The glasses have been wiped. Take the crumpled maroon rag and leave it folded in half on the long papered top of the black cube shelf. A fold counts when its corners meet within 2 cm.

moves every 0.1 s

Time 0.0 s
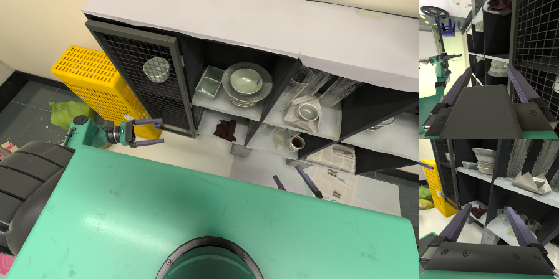C569 R568641276464516592593495537080e607562213 L455641317597517518480507598080e416595244

R501501501 L501500500
R501503500 L501502500
R501507500e500506500 L501507501e500506500
R501513501e501511501 L501513501e499513500
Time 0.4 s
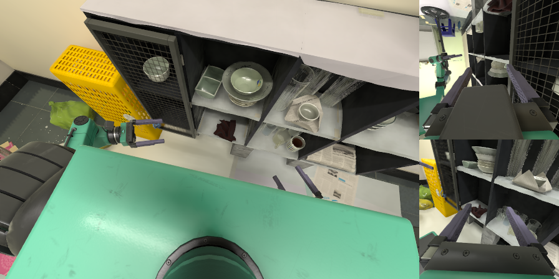C569 R568641276464516592593495537080e607562213 L455641317597517518480507598080e416595244

R501518501e501517501 L501517501e499518499
R501523500e499521499 L501522501e500521500
R501528500e498526497 L500527500e501523502
R500527501e498525498 L500526500e501522502
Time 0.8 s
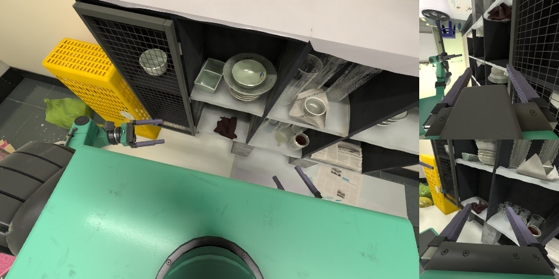C569 R568643276464516592593495537080e606563212 L454643317597517518480507598080e416594244

R500522501e500521500 L501522501e500520500
R501521500e501519500 L501520501e500520499
R501521500e500519500 L501520500e500520499
R501520501e501518500 L501519500e500519499
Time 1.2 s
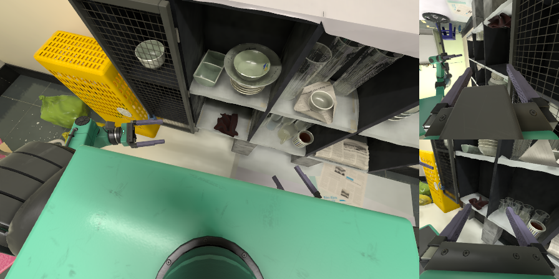C569 R568643276464516592593495537080e606563212 L455643317597517518480507598080e416595244

R501520501e500519500 L501520500e500519500
R501521500e500519500 L500520501e500519500
R501521500e500519500 L500520501e500520500
R501520501e501518500 L501519501e499520499
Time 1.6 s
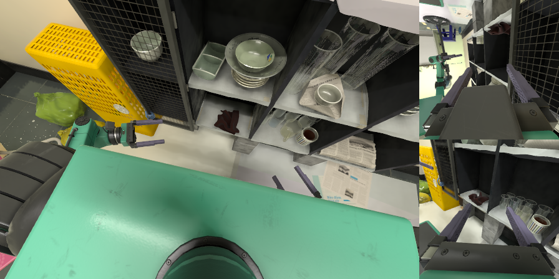C569 R568643276464516592593495537080e606563212 L454643317597517518480507598080e416595245

R500521501e501520500 L501521500e499520499
R500522500e500520500 L501521500e500521500
R501521500e500519500 L501520500e500520500
R501519500e501517501 L500518501e500519499
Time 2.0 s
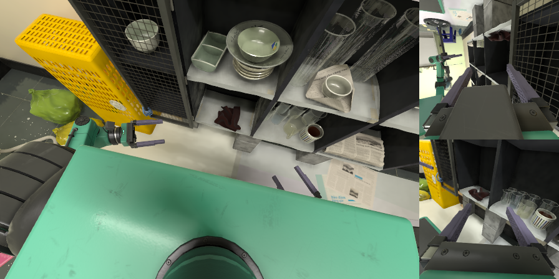C569 R568643276464516592593495537080e606563212 L455643317597517518480507598080e416595244

R501515501e503514502 L500515500e499518497
R501509501e503508502 L501509500e498513497
hold
hold
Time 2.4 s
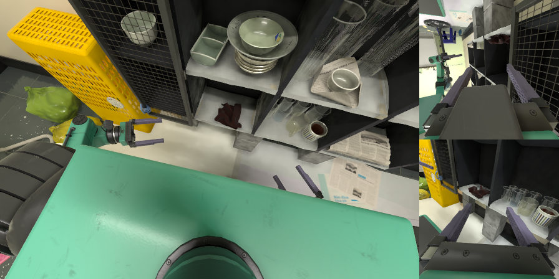C569 R568641276464516592593495537080e607562213 L454641317597517518480507598080e415595243

hold
hold
R499502501499500502500 L503503501502500501500
R497504503498501504496 L506506502504500502496
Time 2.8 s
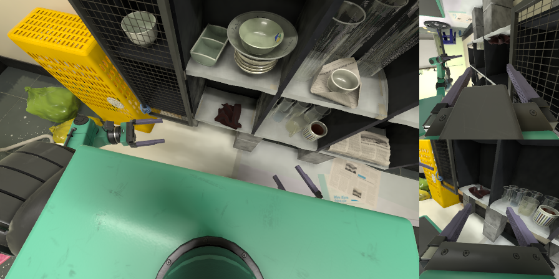C569 R567641277464516592593497537080e607562213 L455642317597518519480505598080e416595243

R494507506497502508500 L510510502507499504500
R491509507496502511495 L514514503510498506497
R489510508494503514500 L517517504512498508500
R488511510493503515497 L520519505514498509496
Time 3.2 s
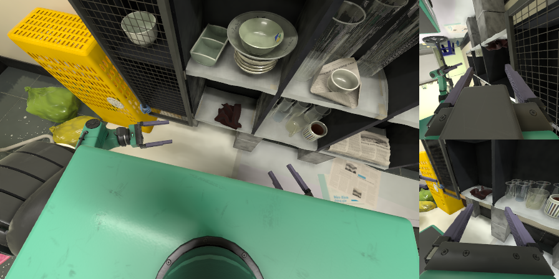C569 R563645280465516592593517532069e605567211 L461648318594523524479487597069e419597241

R488512511493503516500 L520520505515498509500
R488512511494504516496 L520519505515499509496
R487512511494504516500 L519518506515499509500
R487512510493503516496 L519517506515498509496
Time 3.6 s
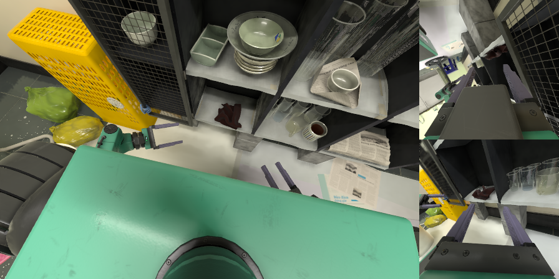C569 R557649285466516593587542525061e601574211 L470656321590529532480462590061e426600239

R487512510493503516500 L519516506515498509500
R488512510493503516496 L519515506515498509496
R487513510493503516500 L519515507515498508500
R487512511493504516500 L518514507515498508500
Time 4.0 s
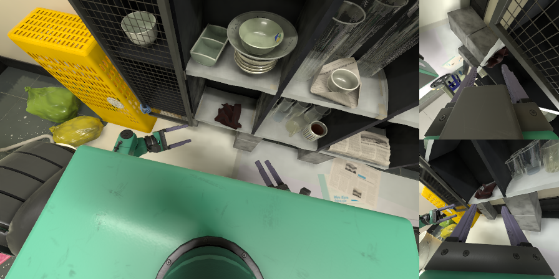C569 R551655289467517593575564515057e598580212 L478662323586531542484439578057e433603237

R487512510493504515500 L518513507514498509500
R487512510493503515495 L518511507514498509495
R487513510493503516500 L518510506515498509500
R486513510493503516500 L518510506515498509500
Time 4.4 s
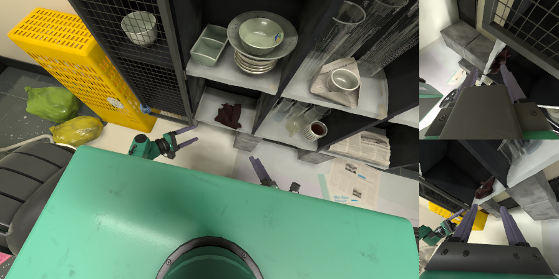C569 R545660294467518593558581505052e594587214 L486667326580531551491422561052e440605236

R486512510493503516500 L518509507515498509500
R487513510493504516500 L518508507515498509500
R487513510493504516500 L518507505515498509500
R486512510493503516497 L518506505515498509497
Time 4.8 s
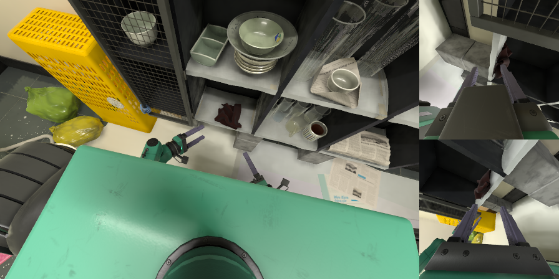C569 R539665298468519593536593493052e589593217 L494670329575528561501409541052e448606235

R486512510493503516500 L518505505514498509500
R487513509493503515500 L518504505514498508500
R488512508494503514500 L516503504513499507500
R490510507495503512500 L514503504511499507500
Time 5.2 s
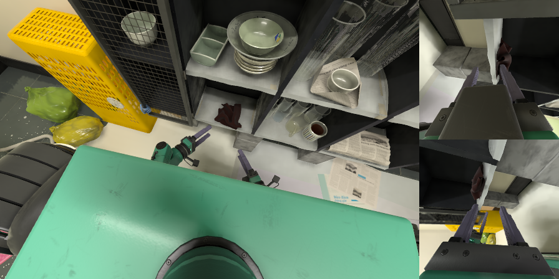C569 R533670302468520593513598484049e584597221 L501672331570523568511403522049e456606237

R493507505496502508500 L510502502508499505500
R496504504497501505500 L507502501505500503500
R498503502 L503501501503500502500
hold
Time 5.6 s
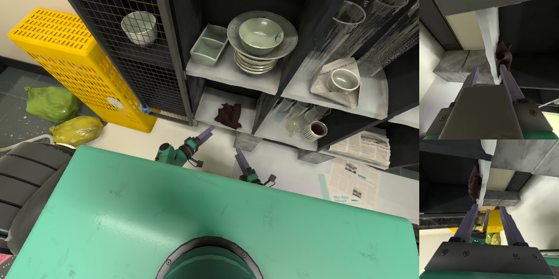C569 R531671303468521592507598480049e582599223 L504672331569521570515402514049e459606238

hold
R501500500
L501501501
L505501504
L509502508
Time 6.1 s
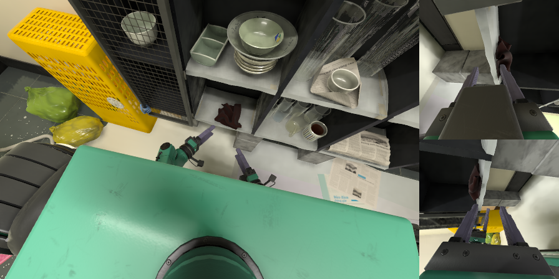C569 R531671303468521592507598480049e582599223 L505672332569521570515402514049e459606239

L514503513
L519503517
L520503518499500500500
L519504517e502502519
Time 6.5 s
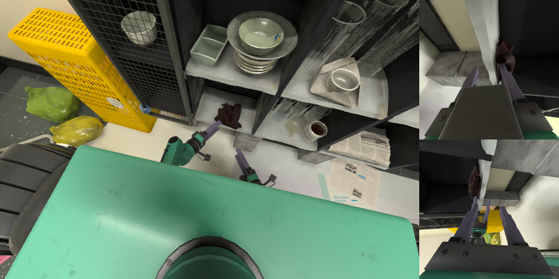C569 R531671303468521592507598480049e582599223 L513673339569520570514402515049e462607246

L514505512e499501517
L507507507e498501513
L503507502
L501506499
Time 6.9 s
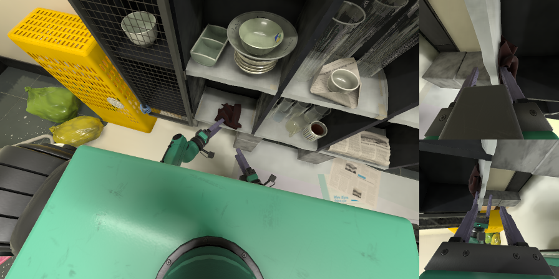C569 R531671303468521592507598480049e582599223 L516675342569520570514402515050e462608252

L499505494
L497505490
L496504488499501501500
L496504487
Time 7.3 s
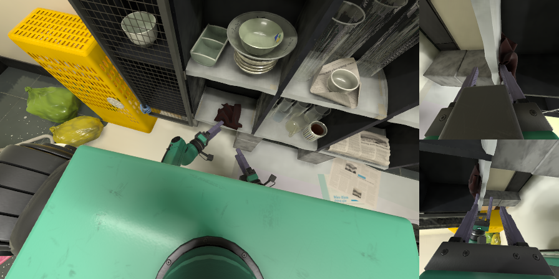C569 R531671303468521592507598480049e582599223 L515675338569520569514402514050e462608250

L497503488
L498501490499500501497
L498498493
L498495495499500500491
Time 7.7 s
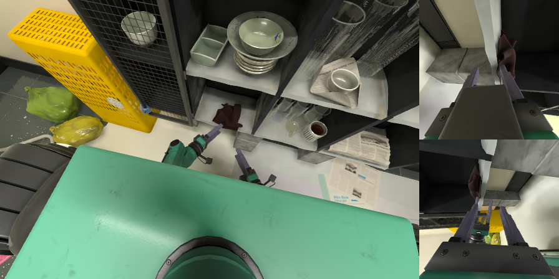C569 R531671303468521592507598480049e582599223 L514674335569521569514402515041e461607245

L500493497
L501494498500500500487
L501494500
L501495501500500500487
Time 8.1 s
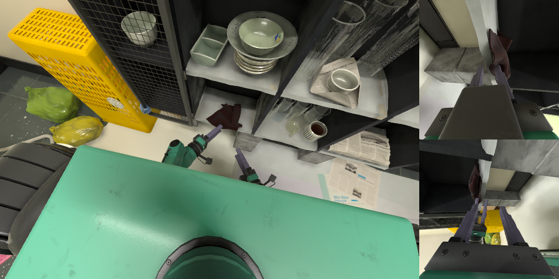C569 R531671303468521592507598480049e582599223 L514671334569521569514402515015e461607241

L501495502
L502495501500500501493
L502495501500500501493
L501495501500500500495
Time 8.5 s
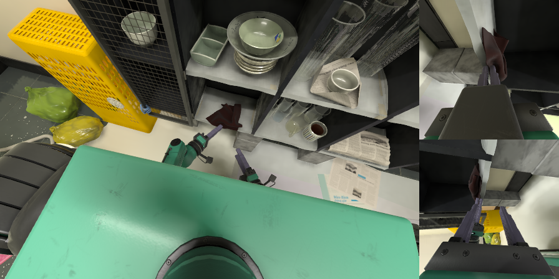C569 R531671303468521592507598480049e582599223 L514669334569521569515402515004e460606240

L501496500
L500497499
L499499494
L497500489
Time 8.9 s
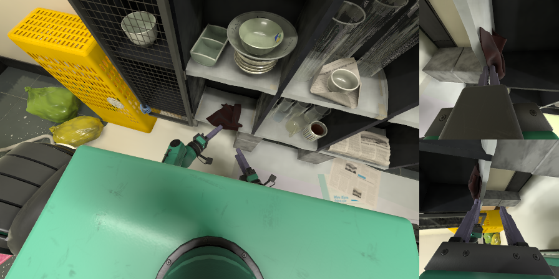C569 R531671303468521592507598480049e582599223 L514668332569521569515402515002e460606238

L496501485
L495502482
L495501481e493496486
L495502481e488496487
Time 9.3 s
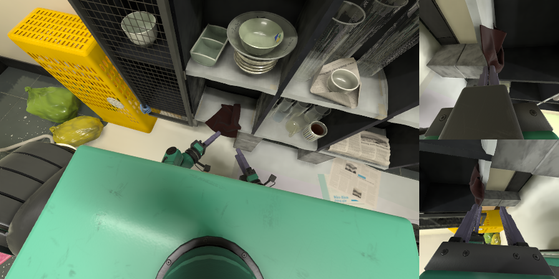C569 R531671303468521592507598480049e582599223 L511668325569521569515402515002e458604232

L496501485e491497490
L497501490
L499501495
hold
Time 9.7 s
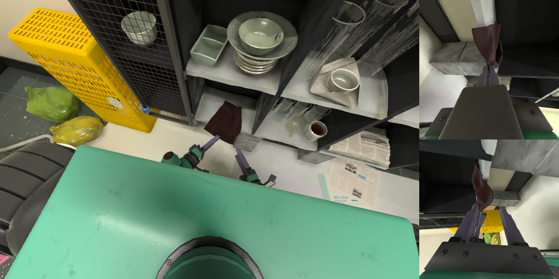C569 R531671303468521592507598480049e582599223 L510668321569521569514402515002e456603229

hold
hold
hold
L501501501
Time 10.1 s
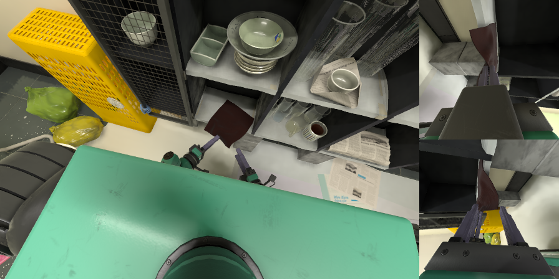C569 R531671303468521592507598480049e582599223 L510668321569521569514402515002e456603229

hold
hold
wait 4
R497504502500503501500
R493508504500507501500
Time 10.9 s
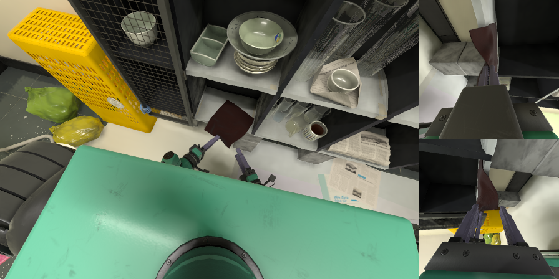C569 R531672304469521593506598480049e580600223 L510668321569521569514402515002e456603229

R488512506500511500500
R485515509500514500500
R488512513499511500500
R492507517499506500500
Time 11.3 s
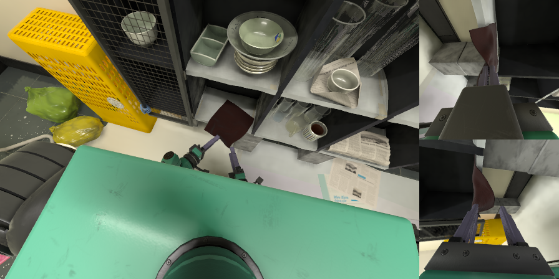C569 R525677308485520597503598480049e567606224 L510668321569521569514402515002e456603229

R495504520499503500500
R497502520500501500490
R498500515
R499499509499500500475
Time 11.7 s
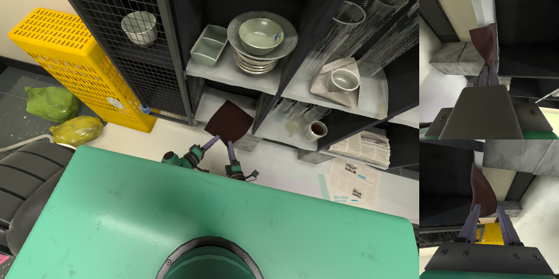C569 R523677315488520597502598480039e562607229 L510669321569521569514402515002e456603229

R501498502
R502498498500500500485
R501498496
R501497496500500501495
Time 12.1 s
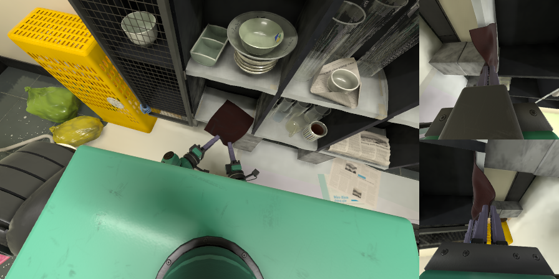C569 R524676315488521597502598479005e564607228 L510668321569521569514402515002e456603229

R502496496
R502495496500500500500
R501496496
R500497497
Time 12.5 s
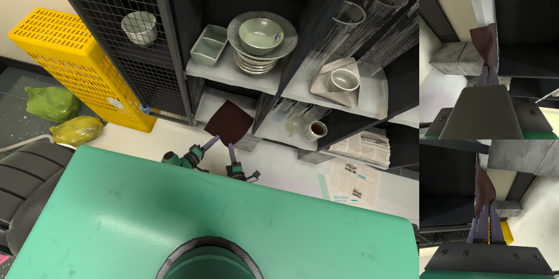C569 R524674313488521597502598479003e566606225 L510668321569521569514402515002e456603229

hold
hold
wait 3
R501501501
hold
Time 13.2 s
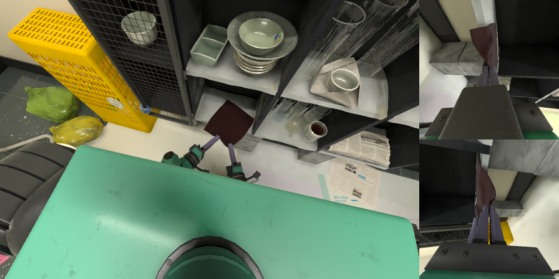C569 R524674313488521597502598479003e566606225 L510668321569521569514402515002e456603229

hold
hold
R501499500 L500500500500500500510
R502496501 L500499499500500500514
R503492502 L499498499
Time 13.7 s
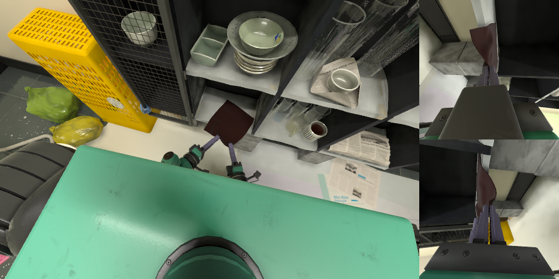C569 R524673313488521597502598479003e567606224 L510668320569521569514402515013e456603228

R503489502 L498498498500500500516
R503488502 L496499496
R503487502 L494500495500500501512
R502487501e504496490 L490502493
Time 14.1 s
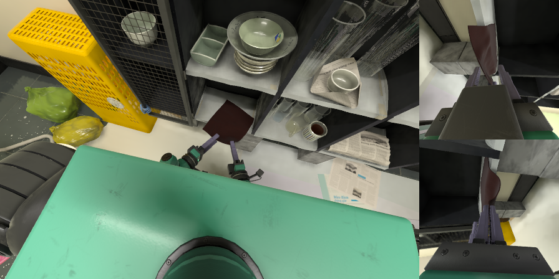C569 R525667314488521597502598479003e570604221 L508667319569521569515402515041e455602227

R501488500e503497490 L485504491500501500504
R500489500e503497492 L480506496500504500500
R500490501 L476506505499508501500
R501492501 L473506512499511502500
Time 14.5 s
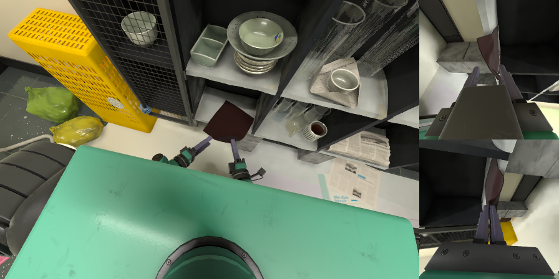C569 R525662314488521597502598479003e572603218 L499669318573522565516402514045e449603228

R501492500 L471508515499512502500
R500492500 L469507517498513502500
R500493500 L470506516498512502500
R501495500 L477505513499509502500
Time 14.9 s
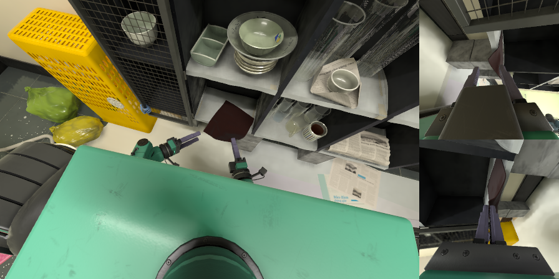C569 R525659314488521597502598479003e573602216 L486672324583525549521403513045e438605242

R501496501 L485503509499506501500
L493502504
L498501501500501501500
hold
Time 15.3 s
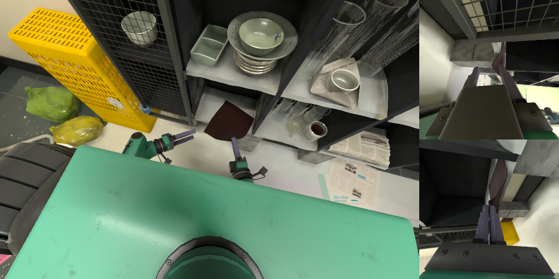C569 R526657314488521597502598479003e573602215 L482673327586526545523403512045e435606247

L501501500500500500500
R501501500500500499500
hold
hold
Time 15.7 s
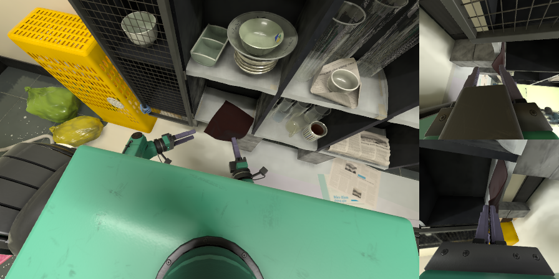C569 R526657314488521597503598479003e573602215 L482673327586526544523403512045e435606247

L506500502500501500500
L512499503500502500497
L519499505500502500500
L524499507500502500500
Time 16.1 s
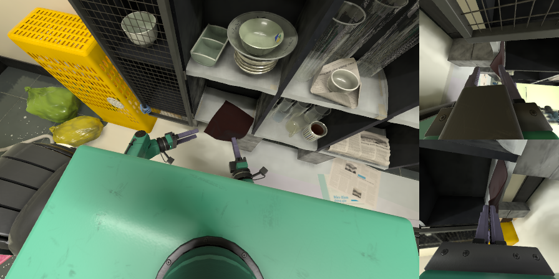C569 R526657314488521597503598479003e573602215 L487673328587526543523403511042e437606249

L524500509500502501500
L522500509500501501495
L518501508
L515501506499500500486
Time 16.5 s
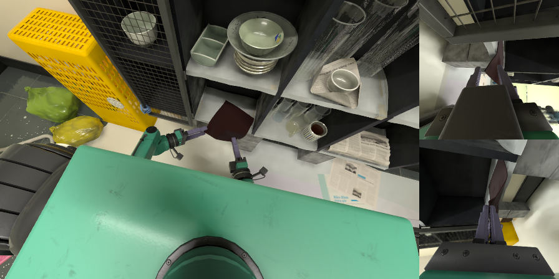C569 R526657314488521597503598479003e573602215 L496673331587526541524403511037e441607252

L508500504
L503499501500500500486
L501498499
L500498499500500500491
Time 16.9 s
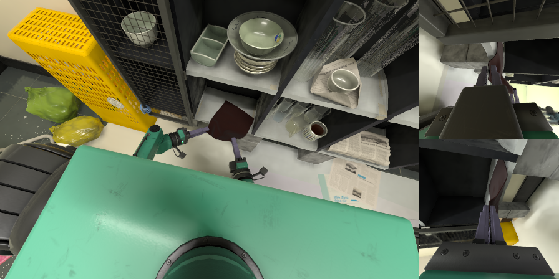C569 R526657314488521597503598479003e573602215 L498672332587526541523403511009e441608252

L499498499
L499497499
R501500500500499501500 L499495498500499500500
R501500500500497501500 L498492496500496500500
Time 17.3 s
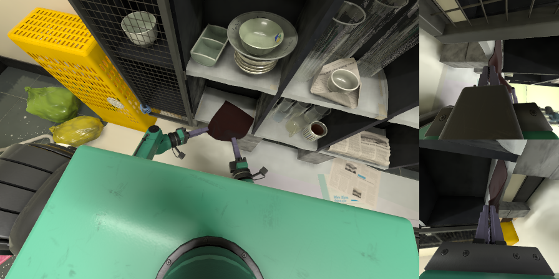C569 R526657314487521597503598479003e574601215 L498670331587526541523403511003e440607250

R502499499499494500500 L495485492501491499500
R504497498499491500500 L493478488501487499500
R504496498499488500500 L492474487501484499500e500487453
R504496498499488500500 L491473487501483498500
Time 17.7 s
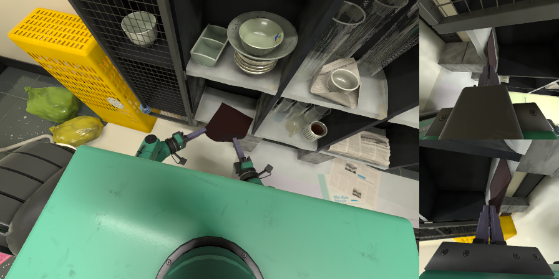C569 R527656313475522594505598479003e582598218 L495662327579525557521403514003e440603233

R504497499499491500500 L493479490501487498500
R503498500499494500500 L495486493501491499500
L498494497501495499500
R501501500500499500500
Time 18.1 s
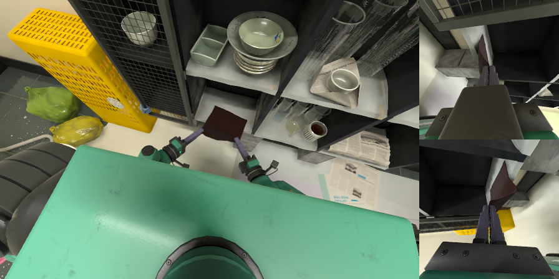C569 R528655313466523591508597478003e588594221 L492655323570523568517403516003e442599222

hold
hold
L500500500
R501499500 L500498500
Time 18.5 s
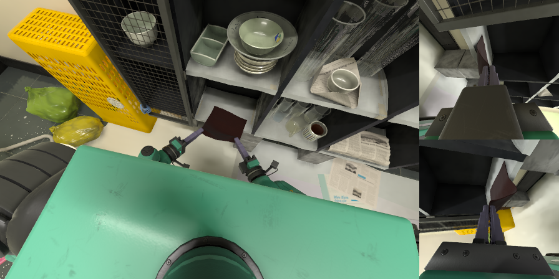C569 R528655313466523591508597479003e588594221 L492655323570523568516403516003e442599222

R501496500e499495498 L501495500e499495500
R500493501e499492499 L501492501e500491500
R500490501e499489500 L501490501e501488500
R501487500e499486499 L501487500e500485500
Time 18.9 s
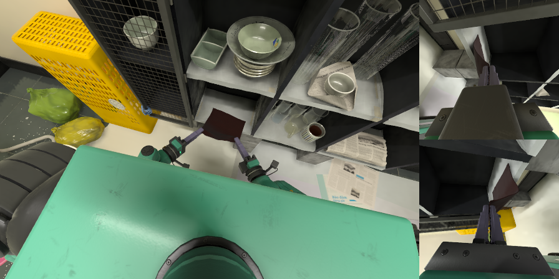C569 R528655313466523591507597479003e588595221 L492655323570523568516403516003e442600222

R501483500e499482499 L501483500e500482500
R501481501e500480499 L500481500e500480500
R501478501e500479499 L500478501e499479499
R500475500e501478498 L501475501e498478497
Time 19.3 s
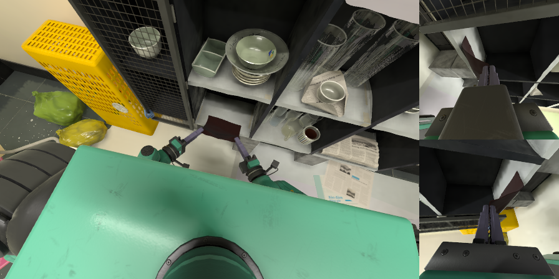C569 R528654313466523591508597479003e588595220 L492654323570523568516403516003e442600222

R500477500e501479498 L501477500e499478498
R501480501e500480499 L501479500e500479499
R501481501e499480499 L501480501e500480499
R501481501e499480499 L501481500e500480500
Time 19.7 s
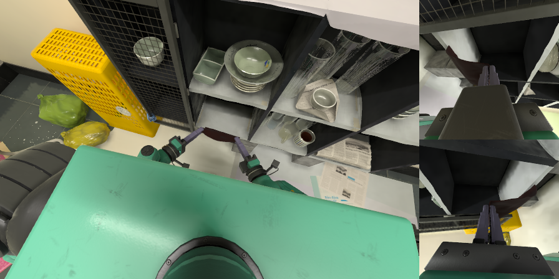C569 R528653313466523591508597479003e588595220 L492653323570523568516403516003e442599222

R501481500e499480499 L500481500e500479500
R501481500e500479500 L500480501e500479500
R501480500e500479499 L501479501e500479499
R501479501e500480499 L501479500e500479499
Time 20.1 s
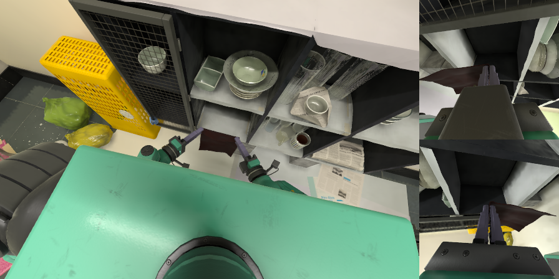C569 R528653313466523591508597479003e589594220 L492653323570523568516403516003e442598222

R501480501e499480499 L501480500e500479499
R501480500e499480499 L501480501e500479500
R500481500e499480499 L501480501e500479500
R500481500e499480500 L501481501e500479500
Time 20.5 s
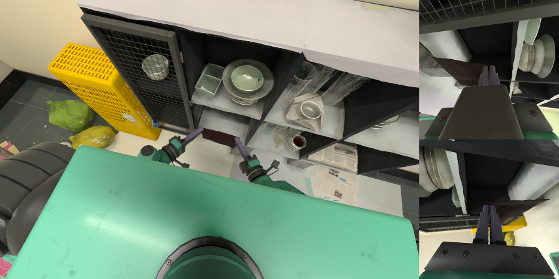C569 R528653313466523591508597479003e589594220 L492653323570523568516403516003e442598222

R501480501e500480499 L501480500e500479499
R501480501e500480499 L501479500e500479499
R501481500e499480499 L501480500e500479499
R501481500e499480499 L501481501e500479500
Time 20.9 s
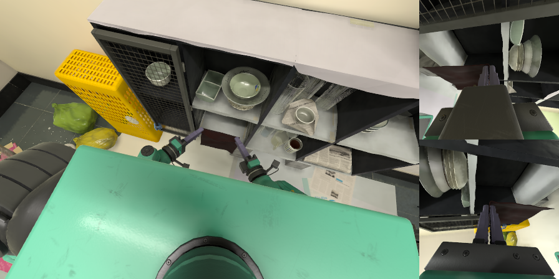C569 R528653313466523591508597479003e589595220 L492653323570523568516403516003e442599222

R501480501e499480499 L501480501e500479500
R501480501e499480499 L501480501e500479499
R501481501e499480500 L501480500e500479499
R501480500e500480499 L501479501e500479499
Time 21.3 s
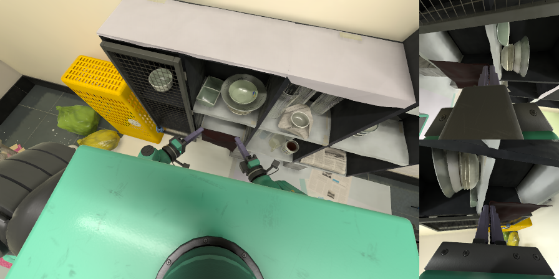C569 R528653313466523591508597479003e589595220 L492653323570523568516403516003e442600222

R501480500e499480499 L501480501e500479499
R501480501e499480499 L501480501e500479499
R501481501e499480500 L501480500e500479499
R501481501e499480499 L500480500e500479499
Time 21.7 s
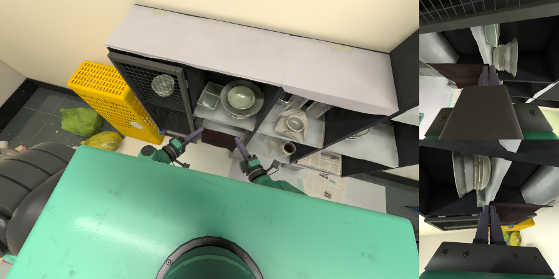C569 R528653313466523591508597479003e589595220 L492653323570523568516403516003e442600222

R501480500e499480499 L501480501e499479499
R500480500e499480499 L501480501e499479499
R501480501e499480499 L501480501e500479499
R501481501e499480499 L501481501e500479499
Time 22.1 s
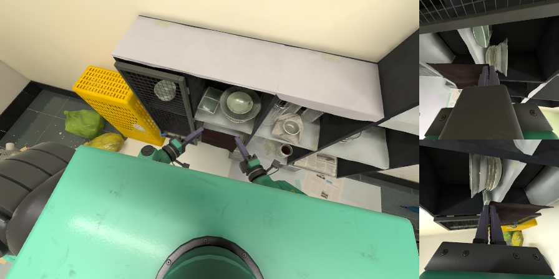C569 R528653313466523591507597479003e589595220 L492653323570523568516403516003e442600222

R501481500e499480499 L501480501e500479499
R501480501e499480499 L501480500e500479499
R501481501e499480499 L501480500e500479499
R501481501e499480499 L501480501e500479499
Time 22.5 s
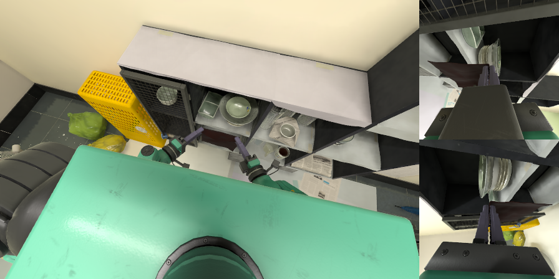C569 R528653313466523591508597479003e589595220 L492653323570523568516403516003e442600222

R501480500e499480499 L501480501e500479499
R501480500e499480499 L501480501e500479499
R501482501e499481499 L501481501e500479499
R501484501e498482500 L501483501e501480500
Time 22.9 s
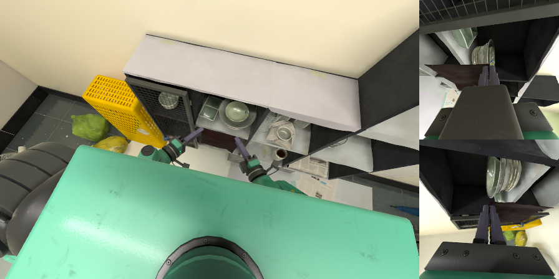C569 R528654313466523591508597479003e589595221 L492654324570523568516403516003e442600222

R501487501e497483501 L501487501e502482501
R501491501e498488500 L501490501e501486501
R501494500e499493499 L501493501e500491499
R501497500e500497498 L501496500e499496499
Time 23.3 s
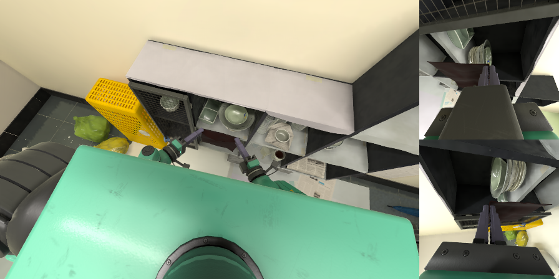C569 R528655313466523591507597479003e588595221 L492655323570523568516403516003e443599223

hold
hold
hold
R502494502 L502494502
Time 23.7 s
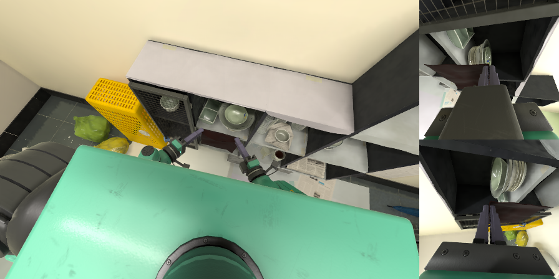C569 R528655313466523591508597479003e588594221 L492655323570523568516403516003e443599223

R502487503500500501500 L503487503499500499500
R503478504500500502500 L503478504499499498500
R504468505501501503500 L504468506499499498500
R505459507501501504500 L505459507499499497500
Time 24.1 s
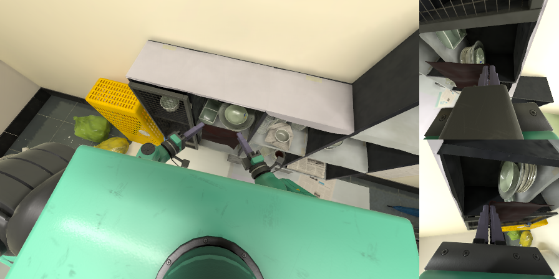C569 R529643314466521592504598479003e592591219 L494643325570522568514402517003e440597220

R506454508501501505500 L506453508499499497500
R506452508501501505500 L506451509499499497500e502493491
R506454508501501504500 L506454509499499496500e509496492
R504467507501501503500 L505467507499499497500
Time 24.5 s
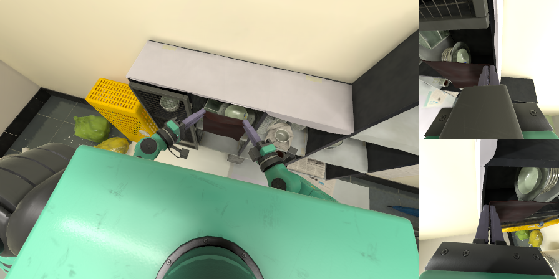C569 R531623318466519592498598479003e597584215 L495623328570520569509402519003e440594217

R503480505 L504480505
R503486504500500502500e499499494 L503486505500500499500
R503488504e498500494 L502487505499500499500
R503488504500501501500e499499496 L502487504e500499500
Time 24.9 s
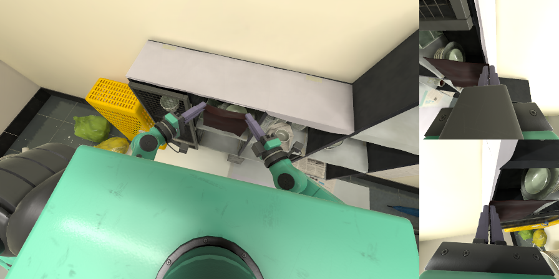C569 R532616319466518592496598479003e598582213 L496616330570520569508402520003e443595217

R503488504500501501500e499499497 L500491506498498501500e469496507
R503487504500500502500e499499496 L502489506e432490522
R503480509499500502500e498501495 L506478508499500499500e430489533
R505471514497501502500 L508468512498501497500e450491538
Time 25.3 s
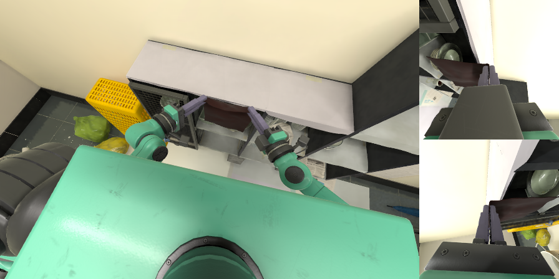C569 R533608322466519592494597478003e598582212 L497609333570522568508403523003e423593226

R508469519496501503500 L510468517496500499500e464495543
R511473524495501503500 L511472523494500501500e473498550
R512480528493501502500 L511477529493500501500e482499553
R512486531492500502500 L510483532493499501500e491500551
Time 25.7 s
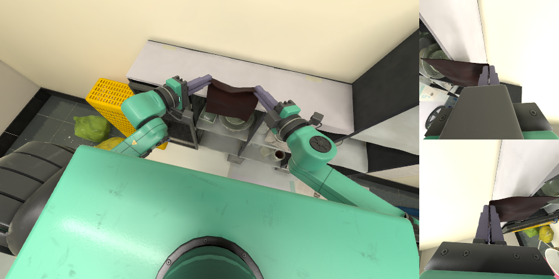C569 R536597331465524591491595471003e603577222 L500598341570528566509405530003e412593248

R511490532493500502500 L509487533493499502500e498500548
R511490531493501502500 L510489533493500502500
R511490531493501502500 L511490532493500502500
R512491532493500502500 L511490532493500502500
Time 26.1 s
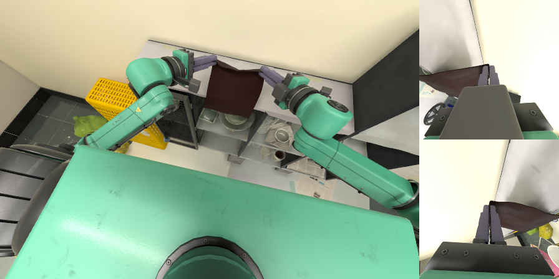C569 R541592346465533587488591461003e606573234 L505592357568537563512409541003e414593269

R511491531493500502500 L510491531494500502500
R510492528494500502500 L509492528495500502500
R508494522495500502500 L508493522495500501500
R506495515 L506495514
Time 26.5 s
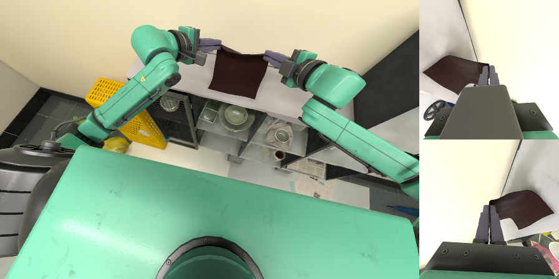C569 R544588357463539584486587453003e607569244 L508588368567544560514413547003e420590283

R503497508498501501500 L504497508499501500500
hold
L501500501499500500500
hold
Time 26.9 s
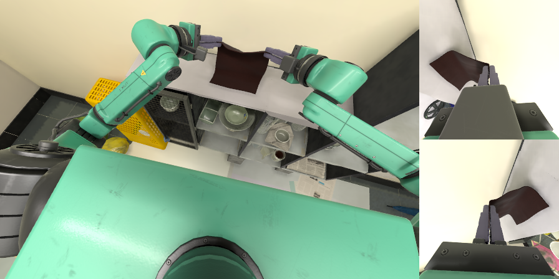C569 R544588358464540584485587453003e607568246 L508588369567544559514413548003e421590285

hold
L502501501
R502501501
R503501502 L503501501
L503501501500500501500
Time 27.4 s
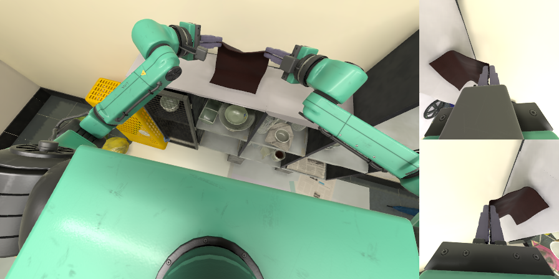C569 R545588358464540584485587453003e607568246 L509588369567544559514413548003e421590286

hold
hold
R502504503 L501504504
R502508506 L501508507
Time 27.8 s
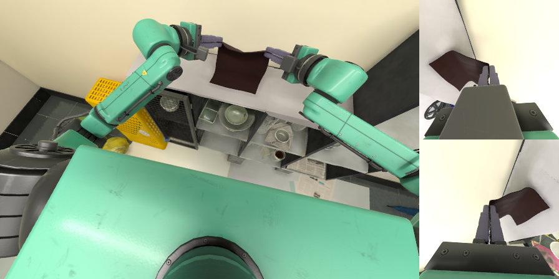C569 R545588359464540584485587453003e606569246 L509588369567544559515413548003e421590286

R503514511 L502514511
R503519514 L502519515
R503523512 L501523514500499500500
R502525507 L499525509
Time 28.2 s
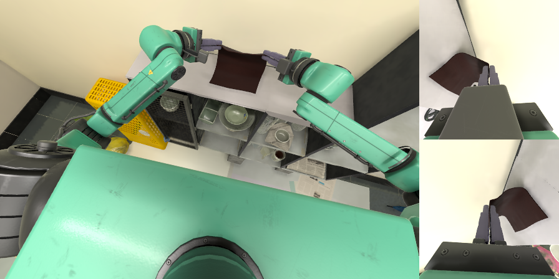C569 R545596364464540584485587452003e604572249 L509596375567544560515414548003e424591286

R500525499500500499500 L498525499501500500500e494503489
R498524491 L497523491e491503485
R497522485501500500500 L496522485501500500500e491505481
R497521482 L496521482e490505478
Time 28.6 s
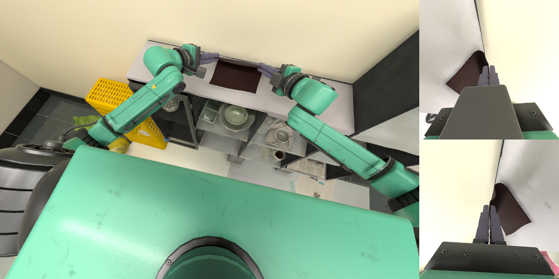C569 R545605361464540584486587453003e602579245 L507605373567543560514413547003e421593280

R496519481501500500500 L496519481501500499500e490504478
R495517481 L496517482e490502478
R495515483501500500500 L496515483e492501480
R497513486 L496513485e493501482
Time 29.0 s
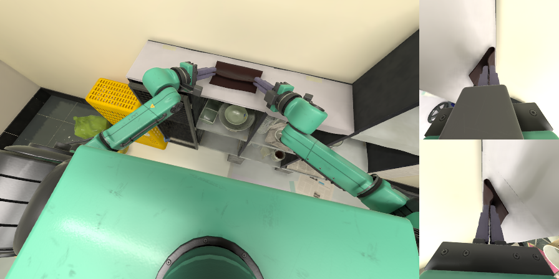C569 R542614352464539585487588454003e599584238 L505614363568542561513412546003e418595271

R498510490 L498509490e494500487
R499507494 L500506495e496499492
R501504498 L501504498e497499496
Le497499498
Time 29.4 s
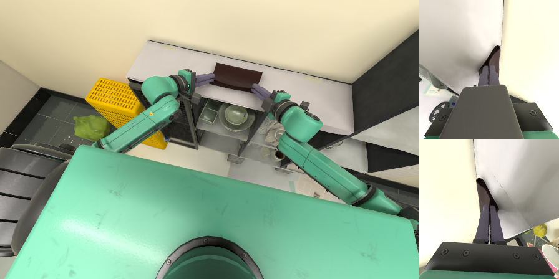C569 R541616349464538585486588455003e598586235 L503616360568542561513412546003e417596267

hold
hold
R501500501500500500509 L501500501501500500509
R501499501500500500510 L501499502501500500510
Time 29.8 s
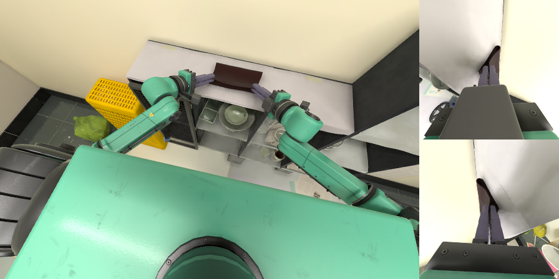C569 R541616349464538585487588455011e598586235 L503616360568541561513412545003e417596267

R501499502500500500506 L502498502500500500507
R502499502500500500504 L502497502500500501506
R502498501 L501498502
R503498498500500500508 L498498500500500500508
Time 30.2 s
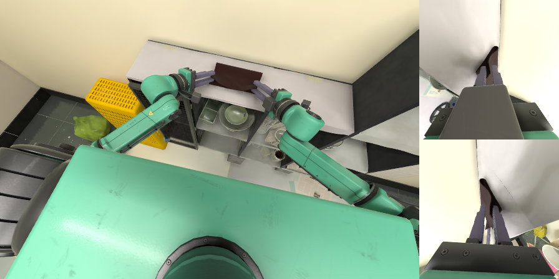C569 R541615349464538585487588455017e599585235 L503615360567541561514412545017e417596267

R504498493 L494498496
R505498488 L491498493
R507496485 L488495491
R510492483500500501520 L485491491500500500520
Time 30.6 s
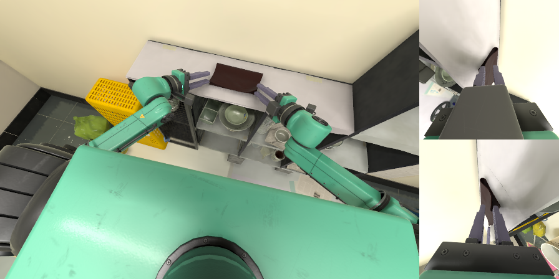C569 R543613343464538585487588455031e601583230 L498613357568541561514412545031e413593265

R514484481499500501500 L480483491499500501500
R517476479498500500518 L477476491498499501518e469466493
R517473480 L478474491e470462494
R517474482499501501500 L480474493499500500500e475463492
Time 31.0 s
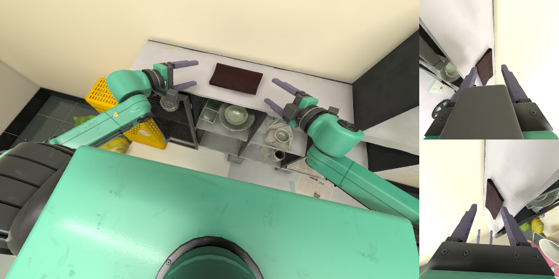C569 R550602334465540585486587454055e608569223 L488602353567543561514412546055e401580262

R514478486499501501505 L485477495499501500505e482469492
R508486491 L491485497e489479493
R506492495499499501500 L494491499499500501500
R505494497 L496494500
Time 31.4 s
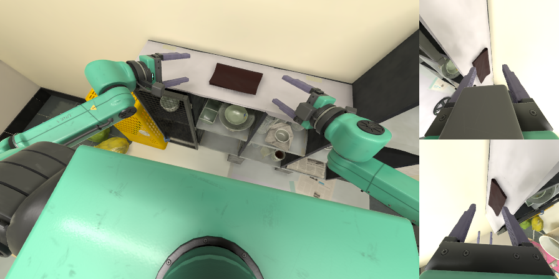C569 R553596330464541584486586452060e610556219 L483596351567544560515413547060e395570260

R503497498500500500500e500495498
hold
hold
hold
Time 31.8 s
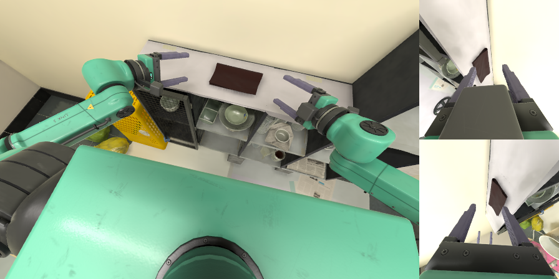C569 R553595329464540584486587452060e610555218 L482595351567544560515413547060e395569259

hold
hold
hold
hold
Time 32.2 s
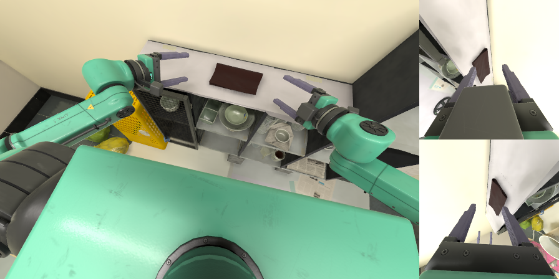C569 R553595329464540584486587452060e610555218 L482595351567544560515413547060e395569259

hold
hold
hold
hold
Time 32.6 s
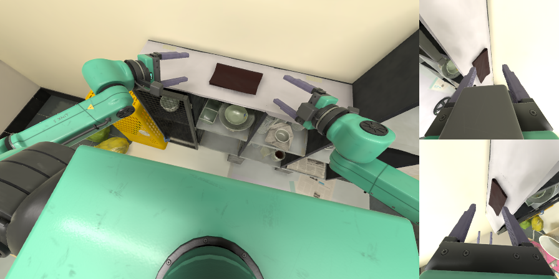C569 R553595329464540584486587452060e610555218 L482595351567544560515413547060e395569259

done
